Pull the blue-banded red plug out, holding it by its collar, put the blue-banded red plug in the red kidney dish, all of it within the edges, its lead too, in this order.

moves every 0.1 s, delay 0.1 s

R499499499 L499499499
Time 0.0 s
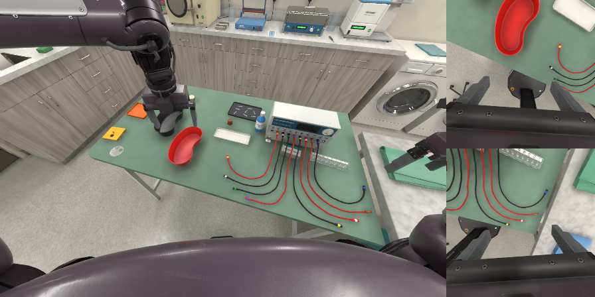C554 R631592299500600500600500505110e563486276 L464587337500600500600500506110e413505283

B502496497
B505485488
L501500499 B510471478
B514460470
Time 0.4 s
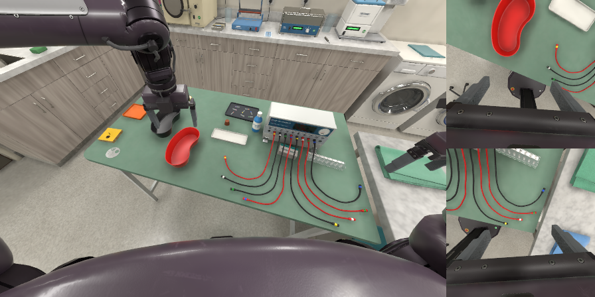C554 R632591299501600500600499505110e564486277 L465587337501600500600499506110e414505282

B516455465
B515456465
B513462471
B509473480
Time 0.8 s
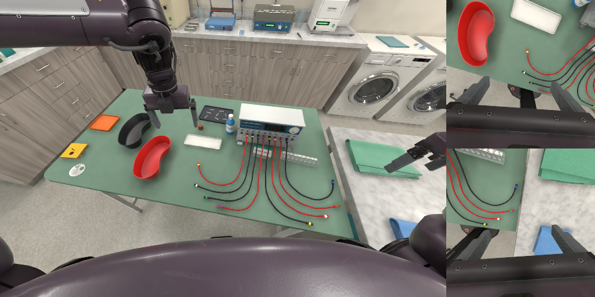C554 R630593299499600499600501505110e559486275 L463588337499600499600501506110e408505280

B504488490
hold
hold
hold
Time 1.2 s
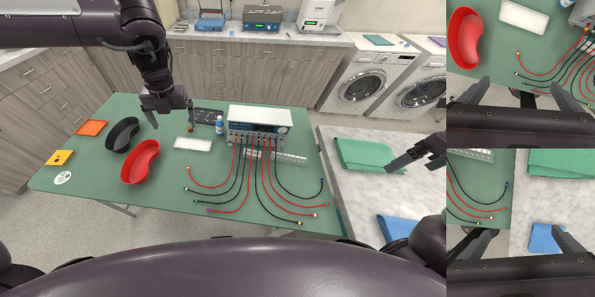C554 R630592299500600500600500505110e561486276 L462587337500600500600500506110e411505282

hold
hold
hold
hold
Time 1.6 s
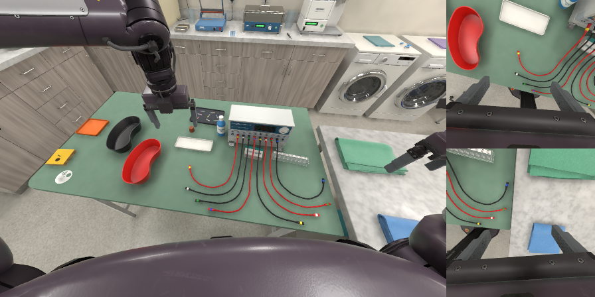C554 R631593299500600500600500505110e563486276 L464587337500600500600500506110e413505283

hold
hold
L503503500501500500497
L512506503503501500489
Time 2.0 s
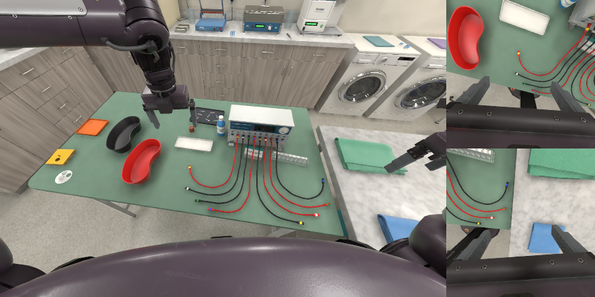C554 R631592299500600500600500505110e564486277 L464587337500600500600500506110e413505283

L521512506505502500500
L528517508506502500478
L534522511508502499500
L539525512510503499476e524510518
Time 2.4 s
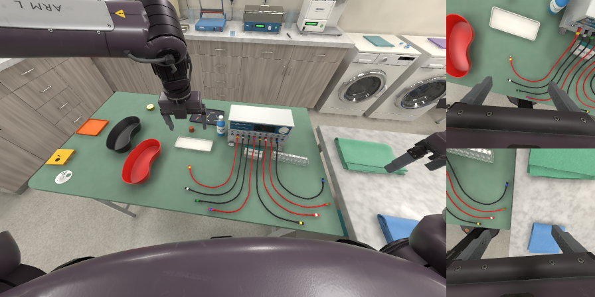C554 R631592299500600500600500505110e563486276 L474594341500600508600500503094e417507287

L541526513511504499500e529510518
L542526513511504499489e530517520
L542526513511503499500e529526522
L542527514510503499488e530528520
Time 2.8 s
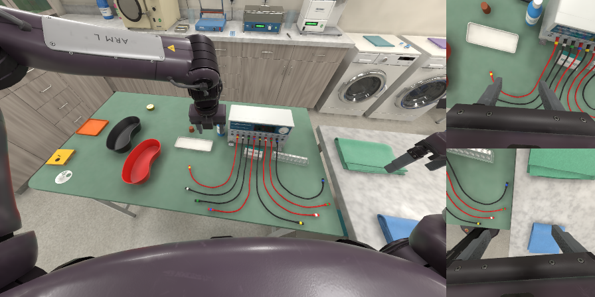C554 R631592299500600500600500505110e563486276 L493606347501597523600499498066e428513295

L542526514510503499500
L543526514511504499489e535527514
L542526513512504499500e532536514
L542525513511503499489e530544512
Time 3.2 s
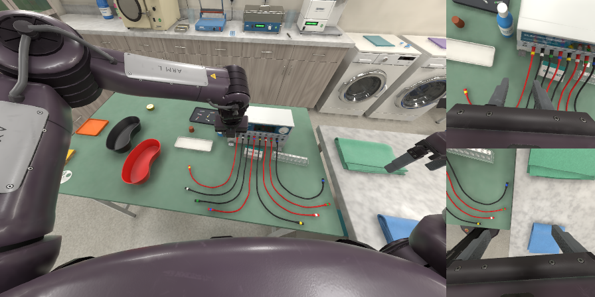C554 R631592299500600500600500505110e563486276 L512618353504593537600499492043e443524302

L542525514511503499500e531547508
L540525514511504499492e531545504
L536522511510503499500e528541500
L530518509508502499497e524535498
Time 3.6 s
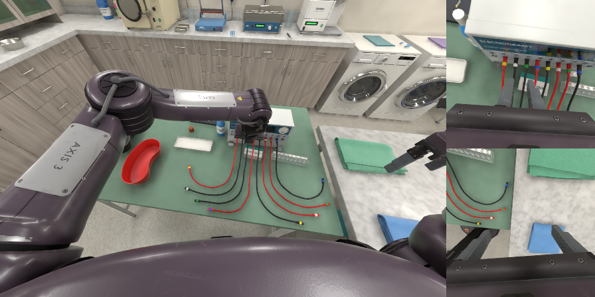C554 R631592299500600500600500505110e563486276 L530629359507586550599499487023e456543305

L521512506506502500500e518525497
L512507504504501500500e512516497
L504503502
hold
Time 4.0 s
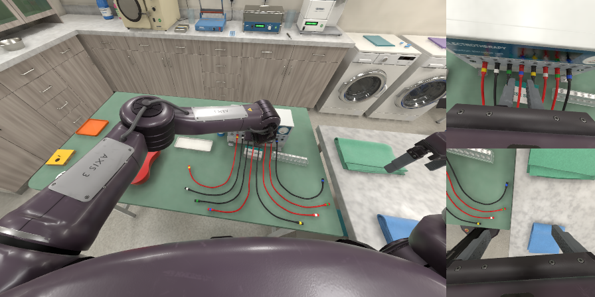C554 R630592299500600500600500505110e562486276 L539634362508582556599500485020e463554304

L498498499501501500500
hold
L499499499
hold
L500502501
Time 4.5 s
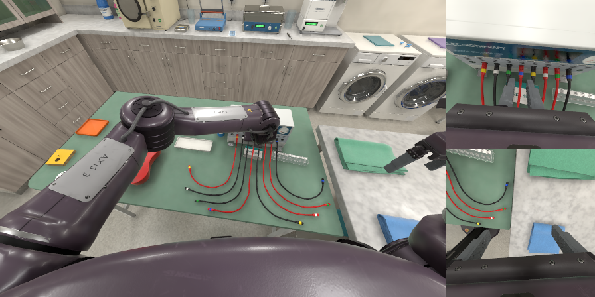C554 R631592299500600500600500505110e563486276 L539634362509582557599500485020e464554304

L500504504e504510498
L500508507e505515497
L500511510e507517496
L501512511500499500500e509518495
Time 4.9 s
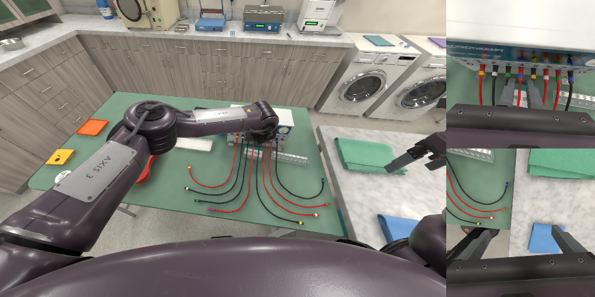C554 R631592299500600500600500505110e562486276 L539636364509582557599500485020e464558304

L500513510
L501511508
L500508506
L499505504
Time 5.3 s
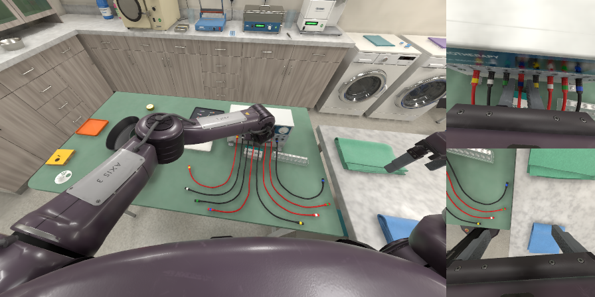C554 R631592299500600500600500505110e562486276 L540642369508582557599500486020e468563302

L499503501
L499502500
L499500499
hold
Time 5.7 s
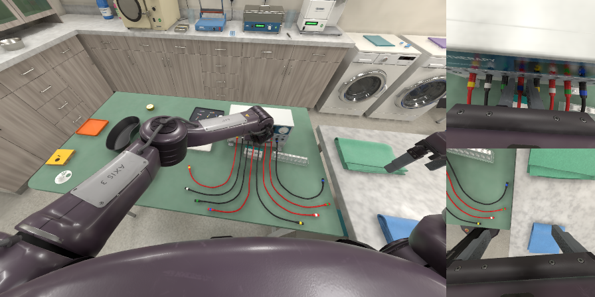C554 R631592299500600500600500505110e562486276 L540644371508582557599500486020e469564301

L499498498500500500480
L498499499
hold
hold
hold
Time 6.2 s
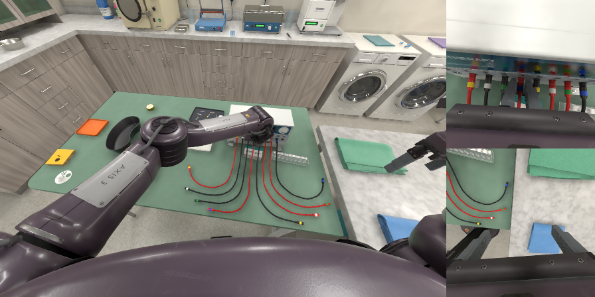C554 R631592299500600500600500505110e562486276 L540644371508582557599500486011e469564301

hold
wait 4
L498498497
hold
hold
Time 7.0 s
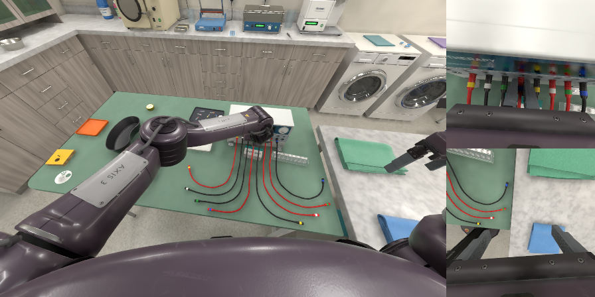C554 R630592299500600500600500505110e562486276 L540644371508582557599500485010e468564301

hold
L498498495
L497498492
L497498488
L496498485
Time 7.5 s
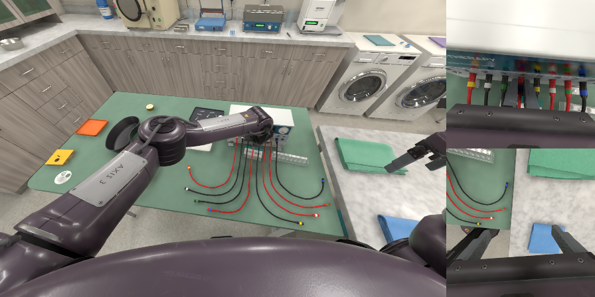C554 R630592299500600500600500505110e562486275 L540644370508582557599500485010e467564301

L496498483
L497498485e493509500
L498499491
hold
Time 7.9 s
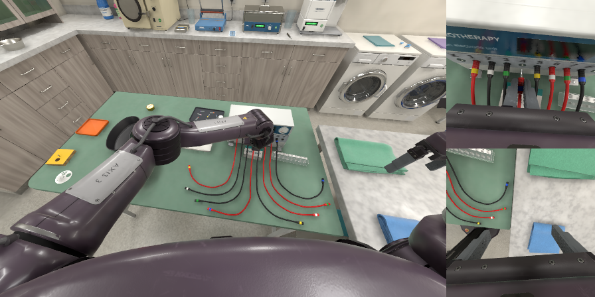C554 R630592299500600500600500505110e562486276 L539644364508582557599500485010e464566303

hold
hold
hold
hold
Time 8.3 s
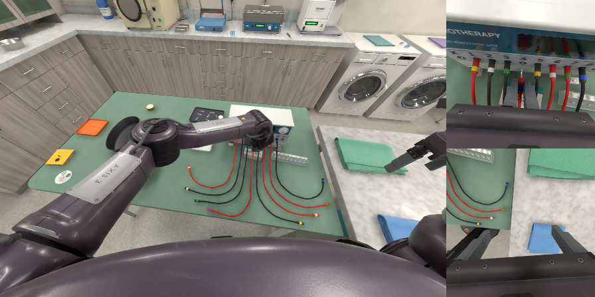C554 R631592299500600500600500505110e562486276 L539644364508582557599500486010e463567302

L498497498
L499495497501500499500
L499491496
L498487495502500500500
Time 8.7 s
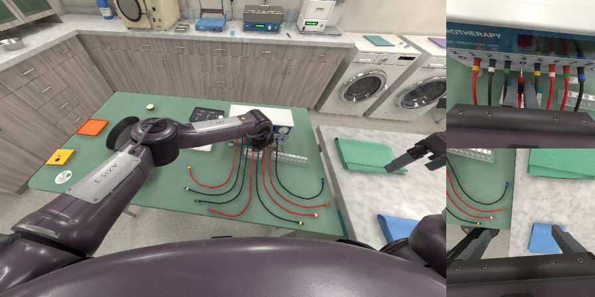C554 R631592299500600500600500505110e562486276 L539643364508582557599500486010e463566303

L498484493503500500500
L498480491503501499500
L498476490504502499500
L497472489505502499500e490489504
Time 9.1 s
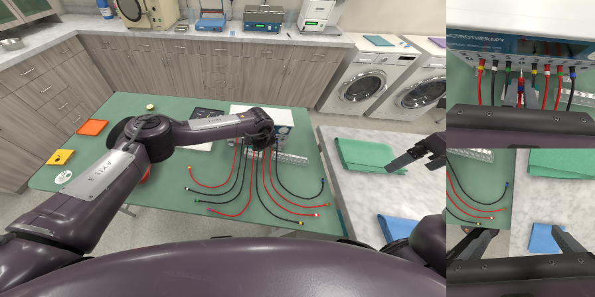C554 R631592299500600500600500505110e562486276 L539637361510580560599500485010e459564304

L497469486505503499500e490486504
L497464484506504499500e488486504
L497460482507505498500e486485503
L496458481508507498500
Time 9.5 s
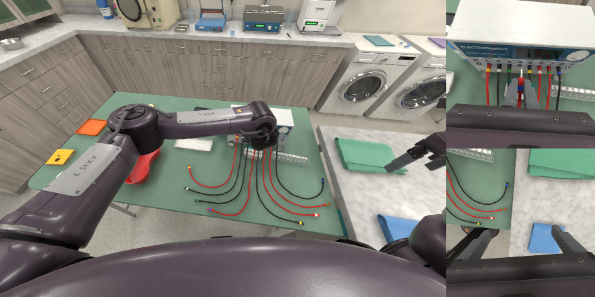C554 R631592299500600500600500505110e563486276 L538623355514574566598499480010e454559306

L496455480508508498500
L496454480508509497500
L496454480508510497500e478481501
Re502501502 L495453480508512497500e474480499
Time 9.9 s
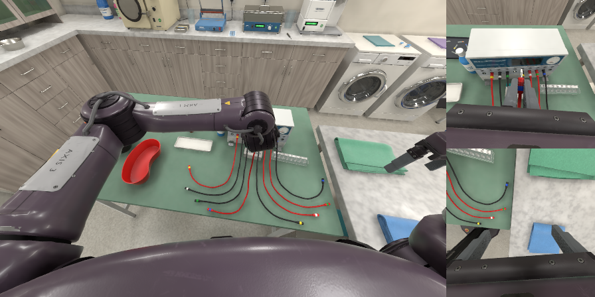C554 R631592299500600500600500505110e563486276 L537604347525565572595498468010e445552307

L496452481508513496500e471481497
L496452481508514496500
L496449483507514496500
L495449485507514496500
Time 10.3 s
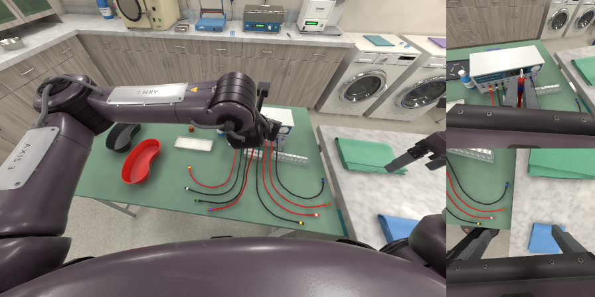C554 R631592299500600500600500505110e563486276 L535582339543554572587498450010e433543306

L496449487506514495500e467490490
L497449488505514495500
L497448490505513496500
L497449491504513496500
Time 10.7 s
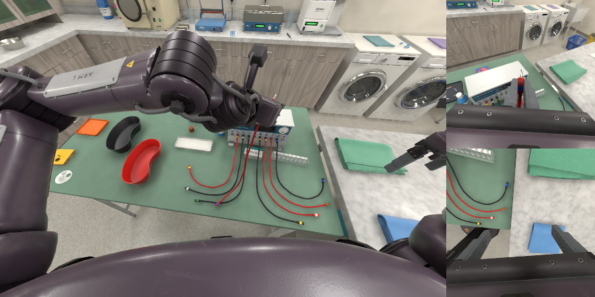C554 R631592299500600500600500505110e563486276 L534560334561544566574499433010e419539302

L498448492504513496500
L498448494504513496500e486494492
L496450496503512496500e488492492
L494453498502510496500e490493493
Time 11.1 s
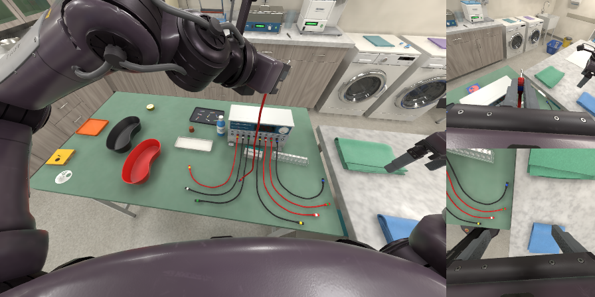C554 R631592299500600500600500505110e563486277 L533538331575537555559499420010e411536298

L490457500502509497500
L486461502501507498500
L482466504501505498500
L478471506501504498500
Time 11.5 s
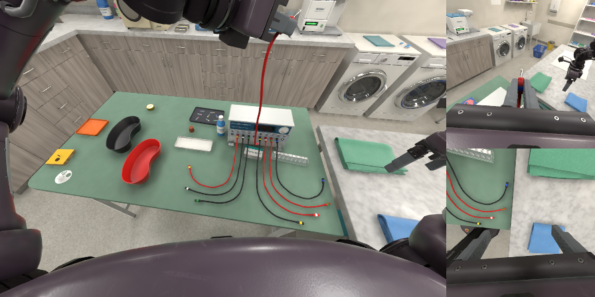C554 R631592299500600500600500505110e563486276 L530519331583532545548499412010e408533295

L473476508501503498500
L469480510
L464485511501499499500
L460490513501497499500e480503485
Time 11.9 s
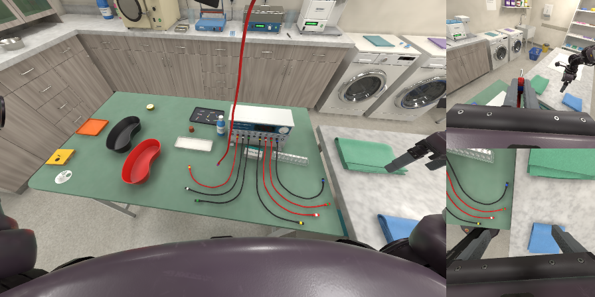C554 R631592299500600500600500505110e563486276 L519508335586530542544499410010e402533291

L457495514500496500500
L454499516500495500500
L451502517500495500500
L451503517500494500500
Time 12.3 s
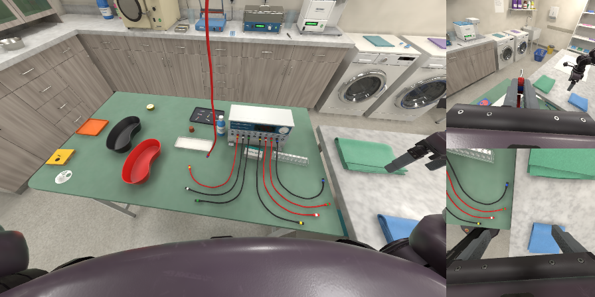C554 R631592299500600500600500505110e563486277 L500506342584529547549500413010e393535284

L451503517500494500500
L452505517500494500500
L452505517500494500500e486505482
L452506517500494500500e488504483
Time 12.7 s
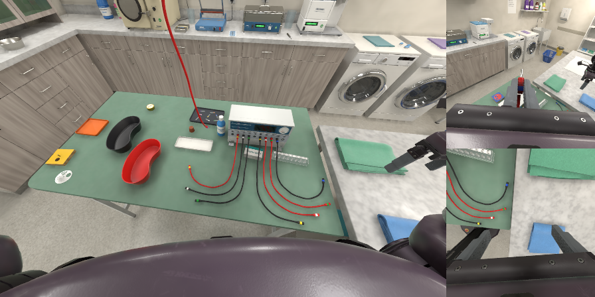C554 R631592299500600500600500505110e564486276 L479507350579529554556500417010e385539276

L452507516500494500500e489506484
L452509516500494500500e490505484
L453510516500495500500
L455510516500495500500
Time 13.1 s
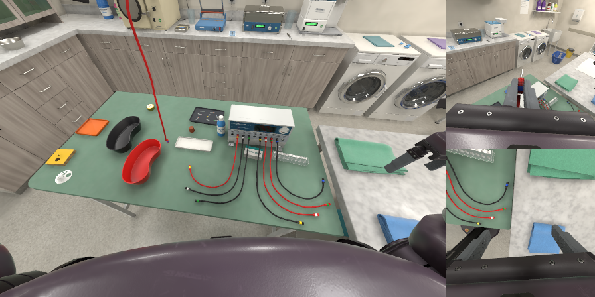C554 R631592299500600500600500505110e564486277 L458511359574529560563499423010e380542268

L458511515500494501500
L461510514500495501500
L466509512500496500500
L470508510500496500500
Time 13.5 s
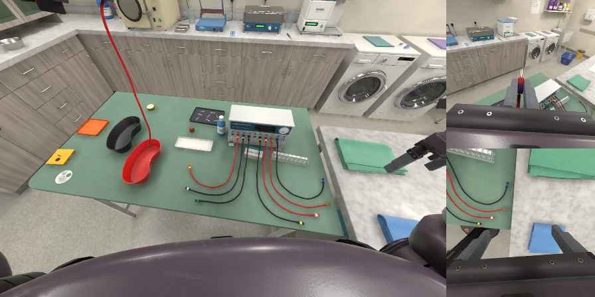C554 R631592299500600500600500505110e564486277 L439516366569529566569500427010e377544263

L474508508500496500500
L478507507500497500500
L483505505500498500500
L487504504500498500500
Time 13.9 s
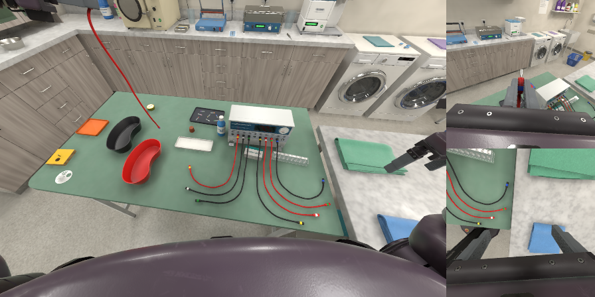C554 R631592299500600500600500505110e564486277 L427520370566529569572499431010e376545262

L491503502
L495501501
L498500500
hold
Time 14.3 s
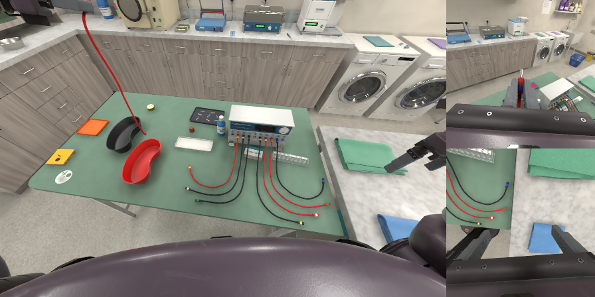C554 R631592299500600500600500505110e564486277 L422522372565529570574499432010e376545261

L501499498
hold
hold
hold
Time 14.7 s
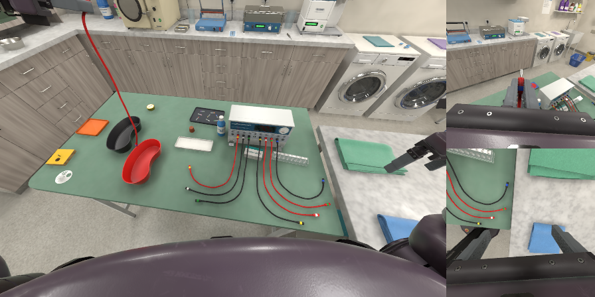C554 R631592299500600500600500505110e564486277 L422522372565529570574499432010e376545261

hold
L503499499
hold
hold
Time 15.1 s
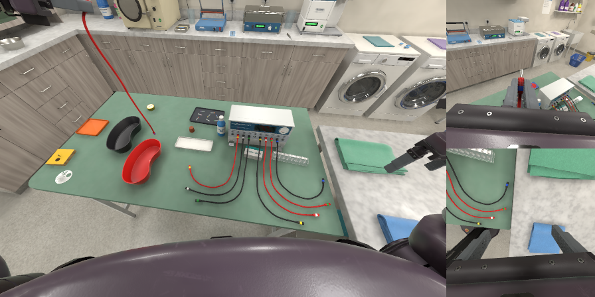C554 R631592299500600500600500505110e564486277 L422522372565529570574499432010e376545262

hold
hold
hold
hold
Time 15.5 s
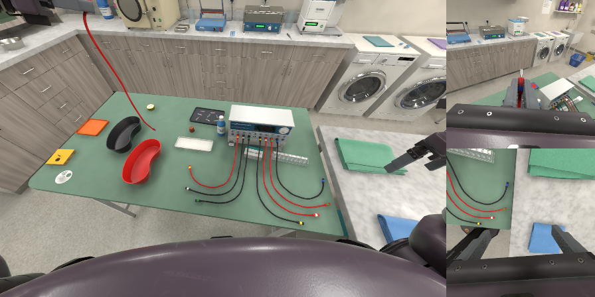C554 R631592299500600500600500505110e564486277 L422522372565529570574499432010e376545262

hold
hold
hold
hold
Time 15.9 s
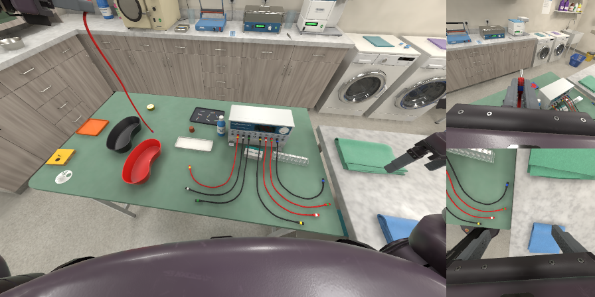C554 R631592299500600500600500505110e564486277 L422522372565529570574499432010e376545262

hold
hold
hold
hold
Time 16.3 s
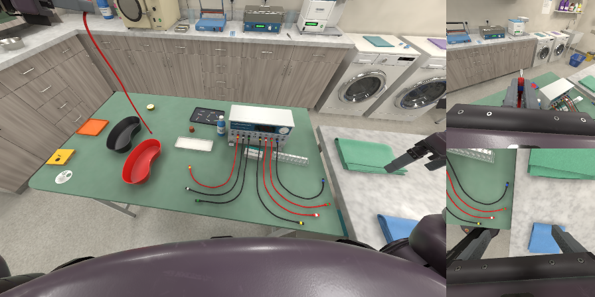C554 R631592299500600500600500505110e564486277 L422522372565529570574499432010e376545262

hold
hold
hold
hold
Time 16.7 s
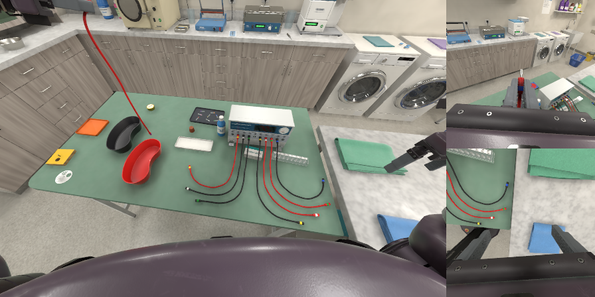C554 R631592299500600500600500505110e564486277 L422522372565529570574499432010e376545262

hold
hold
hold
hold
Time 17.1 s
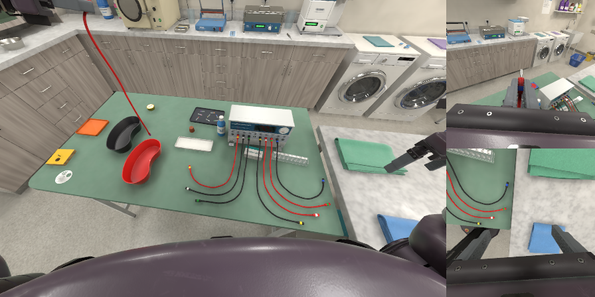C554 R631592299500600500600500505110e564486277 L422522372565529570574499432010e376545262

hold
hold
hold
hold
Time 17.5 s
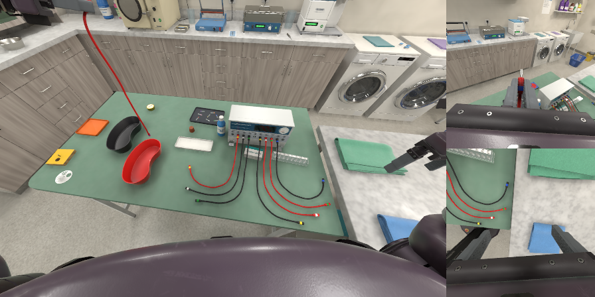C554 R631592299500600500600500505110e564486277 L422522372565529570574499432010e376545262

hold
hold
hold
hold
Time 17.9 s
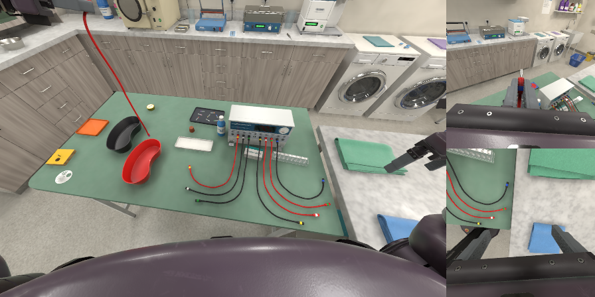C554 R631592299500600500600500505110e564486277 L422522372565529570574499432010e376545262

hold
hold
hold
hold
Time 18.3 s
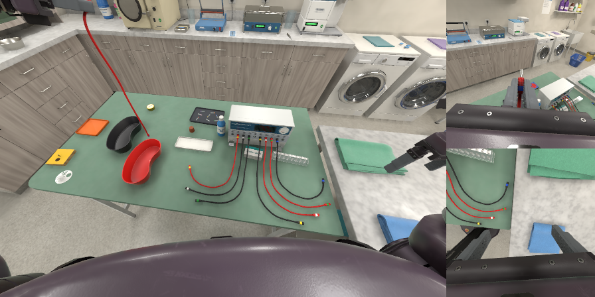C554 R631592299500600500600500505110e564486277 L422522372565529570574499432010e376545262

hold
hold
hold
L501503498
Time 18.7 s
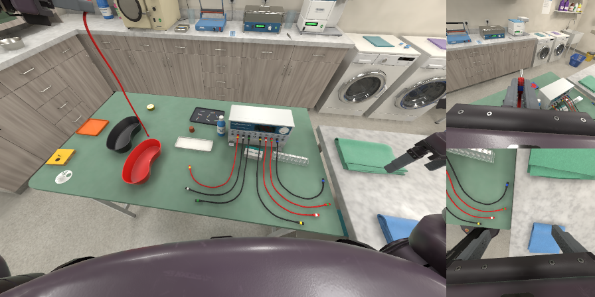C554 R631592299500600500600500505110e564486277 L422522372565529570574499432010e376545262

L501508498
L501514498501499500500
L501520499
L499527499
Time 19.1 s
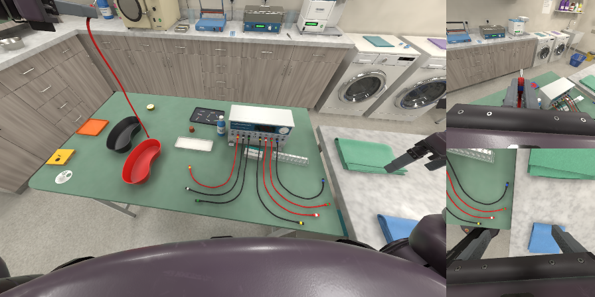C554 R631592299500600500600500505110e564486277 L423525372564529571574500433010e375547260

L497531498500500500500
L493531497499500501500
L488528496
L482524495498500502500
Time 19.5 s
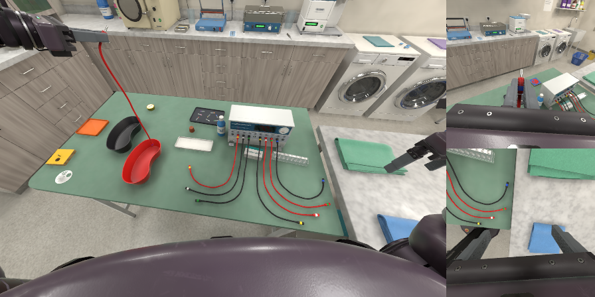C554 R631592299500600500600500505110e564486277 L421538372564530571574500433010e373551254

L477521494498501503500
L473519494498501503500
L471517494497502502500e499496500
L471517494497502503500
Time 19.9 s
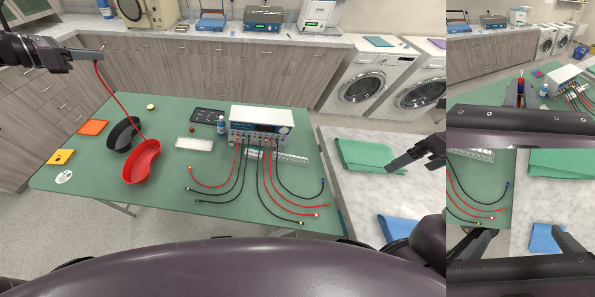C554 R631592299500600500600500505110e564486277 L411548371563534570574501432010e372552250

L473517493497501503500
L478521492496501503500
L483524491496502504500
L489527490496503505500
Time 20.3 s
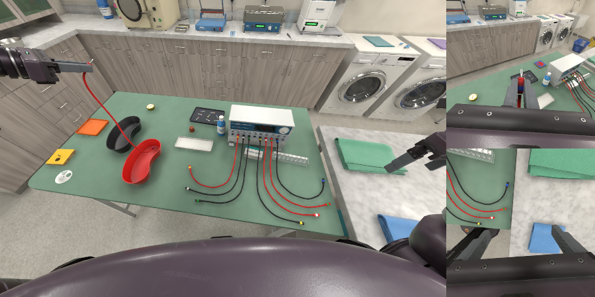C554 R631592299500600500600500505110e564486277 L399557368564540566572500431010e372550250

L496530489495503505500
L504532489495503506500
L511532490495503506500
L517530492495502505500
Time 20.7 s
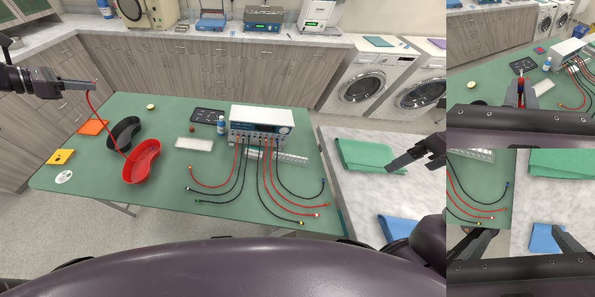C554 R631592299500600500600500505110e564486277 L396570364563549560569501427010e372551249

L521528494495502505500
L526526496496502504500
L529524498497502504500
L529524498497502504500
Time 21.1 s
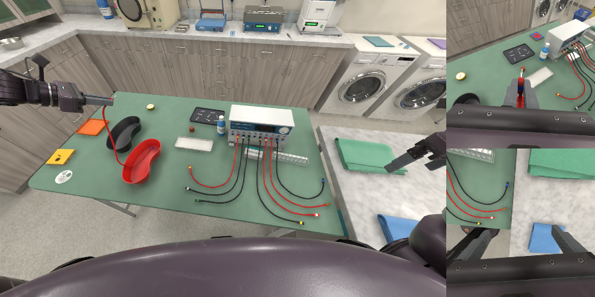C554 R631592299500600500600500505110e564486277 L406585362561558554566500425010e372553249

L528524498497502504500
L525525499497502504500
L521525500497502504500
L516526502497502504500
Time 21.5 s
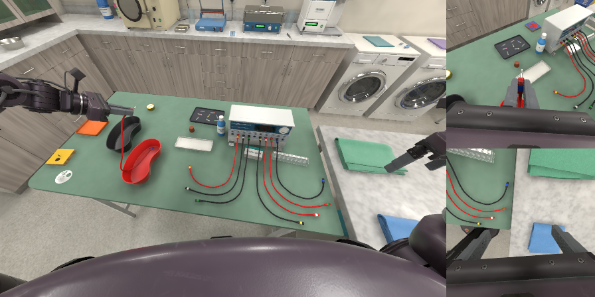C554 R631592299500600500600500505110e564486277 L416594362559564549564501423010e373555251

L510526503497502504500e505504516
L504528505497501504500e506504515
L499528507497501504500e507505518
L496529507497501504500
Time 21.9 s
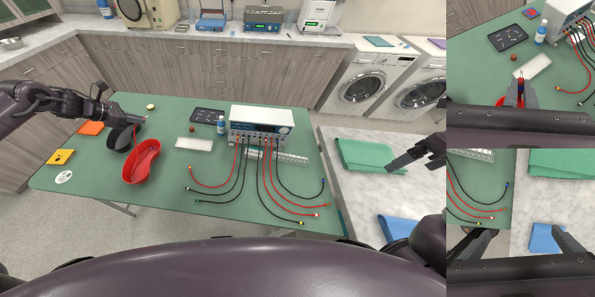C554 R631592299500600500600500505110e564486277 L421607364556569545562501421010e374557257

L495527507497501504500
L494527505497501504500
L492526504497500504500
L490525503497499505500
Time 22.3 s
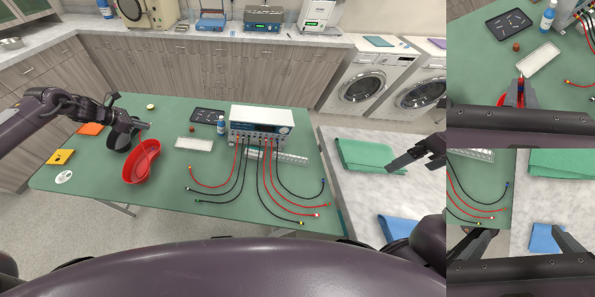C554 R631592299500600500600500505110e564486276 L419619367553575540560500420010e378560264

L489524502497499505500
L488524501497499505500
L487523501496498505500
L487523500496498505500
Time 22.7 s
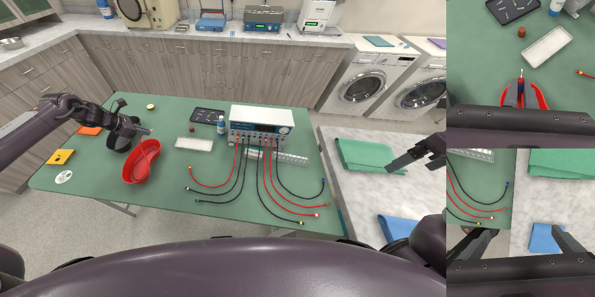C554 R631592299500600500600500505110e564486276 L413632369546581536561500421010e381562270

L489522499496498505500
L491521498496498505500
L494519497497497505500
L497518495497497505500
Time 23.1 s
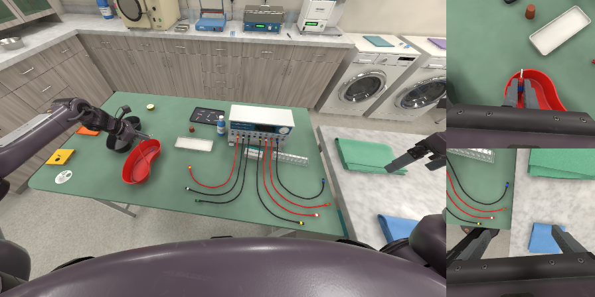C554 R631592299500600500600500505110e564486276 L409641369540585533563500423010e383564273

L500517494496497504500
L502516493496497504500
L504516492496497505500
L505515493496497505500
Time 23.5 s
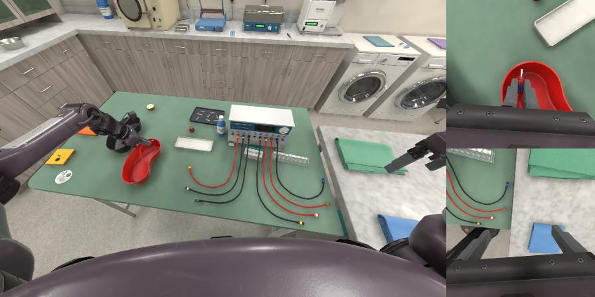C554 R631592299500600500600500505110e564486276 L408649367533590530567500426010e385566274

L504514493497497504500e505502508
L503512494497497503500
L502508495498498503500
L502506496498499502500
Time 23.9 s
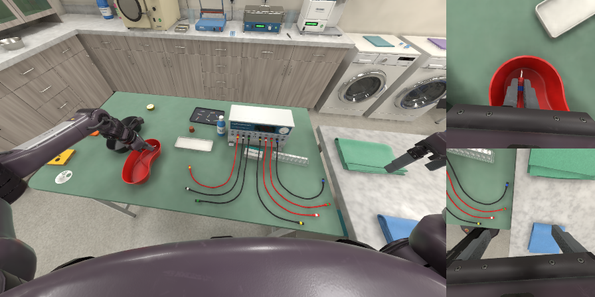C554 R631592299500600500600500505110e564486276 L410656364526593526570500429010e386567275

L501504497499499501500
hold
hold
hold
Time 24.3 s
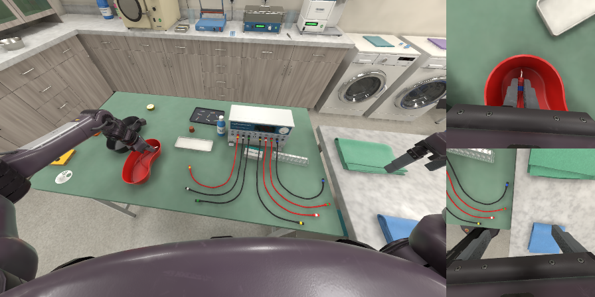C554 R631592299500600500600500505110e564486277 L410657364524594525571501430010e387568276

L500501498500500500514
hold
hold
hold
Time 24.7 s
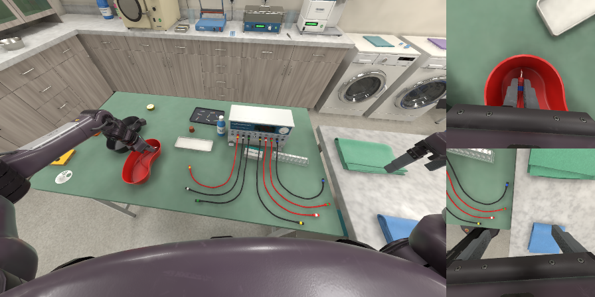C554 R631592299500600500600500505110e564486277 L410658364524594525571501430015e387568276

L501499499
L501496499
L500493498
L500488498
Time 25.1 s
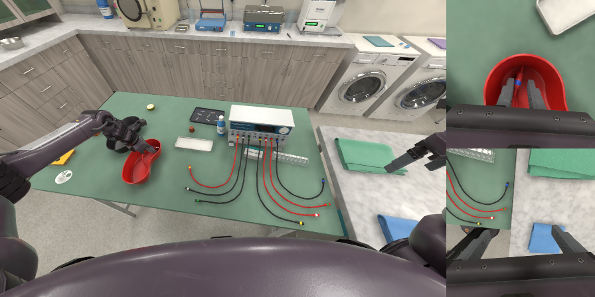C554 R631592299500600500600500505110e564486276 L410657364524594525571501430024e386567275

L500483499
L500475499
L501469498500500500505
L504464494
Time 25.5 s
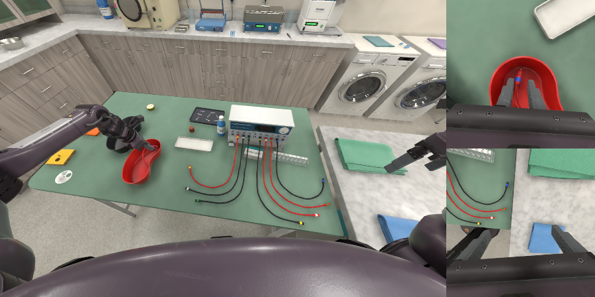C554 R631592299500600500600500505110e564486276 L410650363524594525571501430024e385565274

L507460489500500500515
L510457483
L513458479499500500508
L513461479
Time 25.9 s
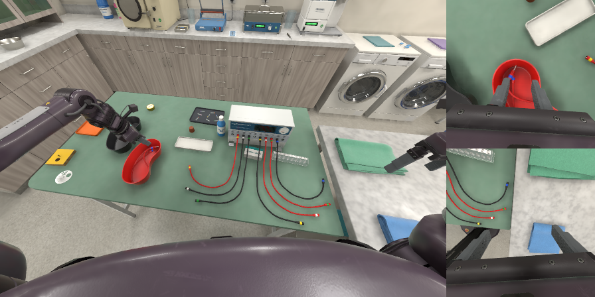C554 R631592299500600500600500505110e564486276 L413633359524594525571501430039e381560269

L512467482500501500503e494487491
L509477486
L505486491
L503494496499500499500
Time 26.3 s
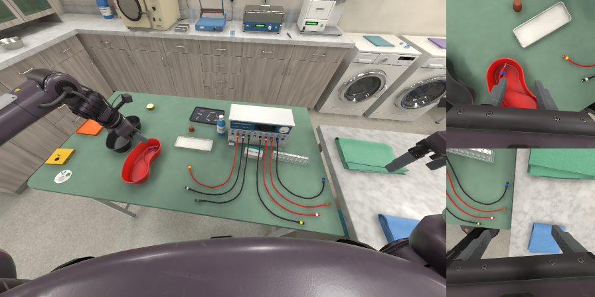C554 R631591299500600500600500505110e563486276 L418618352523594525571501430050e377554265

hold
L500499499
hold
hold
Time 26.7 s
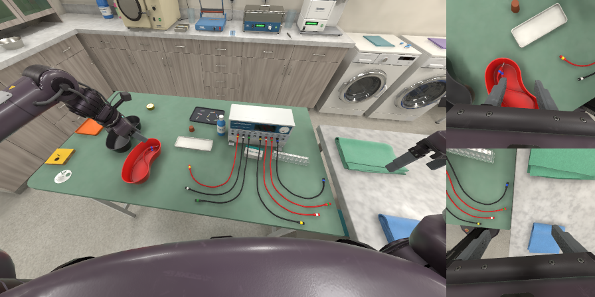C554 R631591299500600500600500505110e563486276 L418617351524594524571500430050e377553264

hold
hold
hold
hold
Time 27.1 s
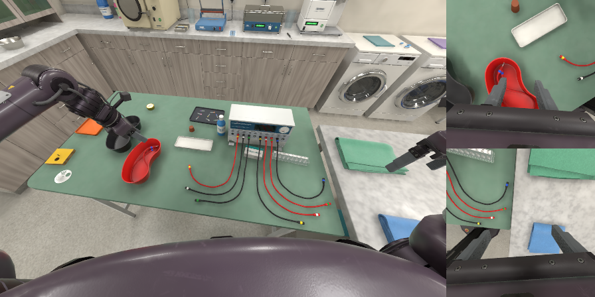C554 R631591299500600500600500505110e563486276 L418617351524594524571500430050e377553264

hold
hold
hold
hold
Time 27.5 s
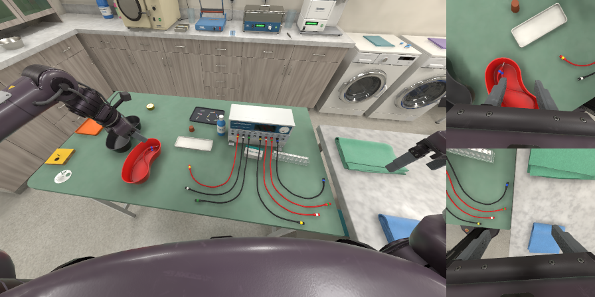C554 R631591299500600500600500505110e564486276 L418617351524594524571500430050e377553264

done
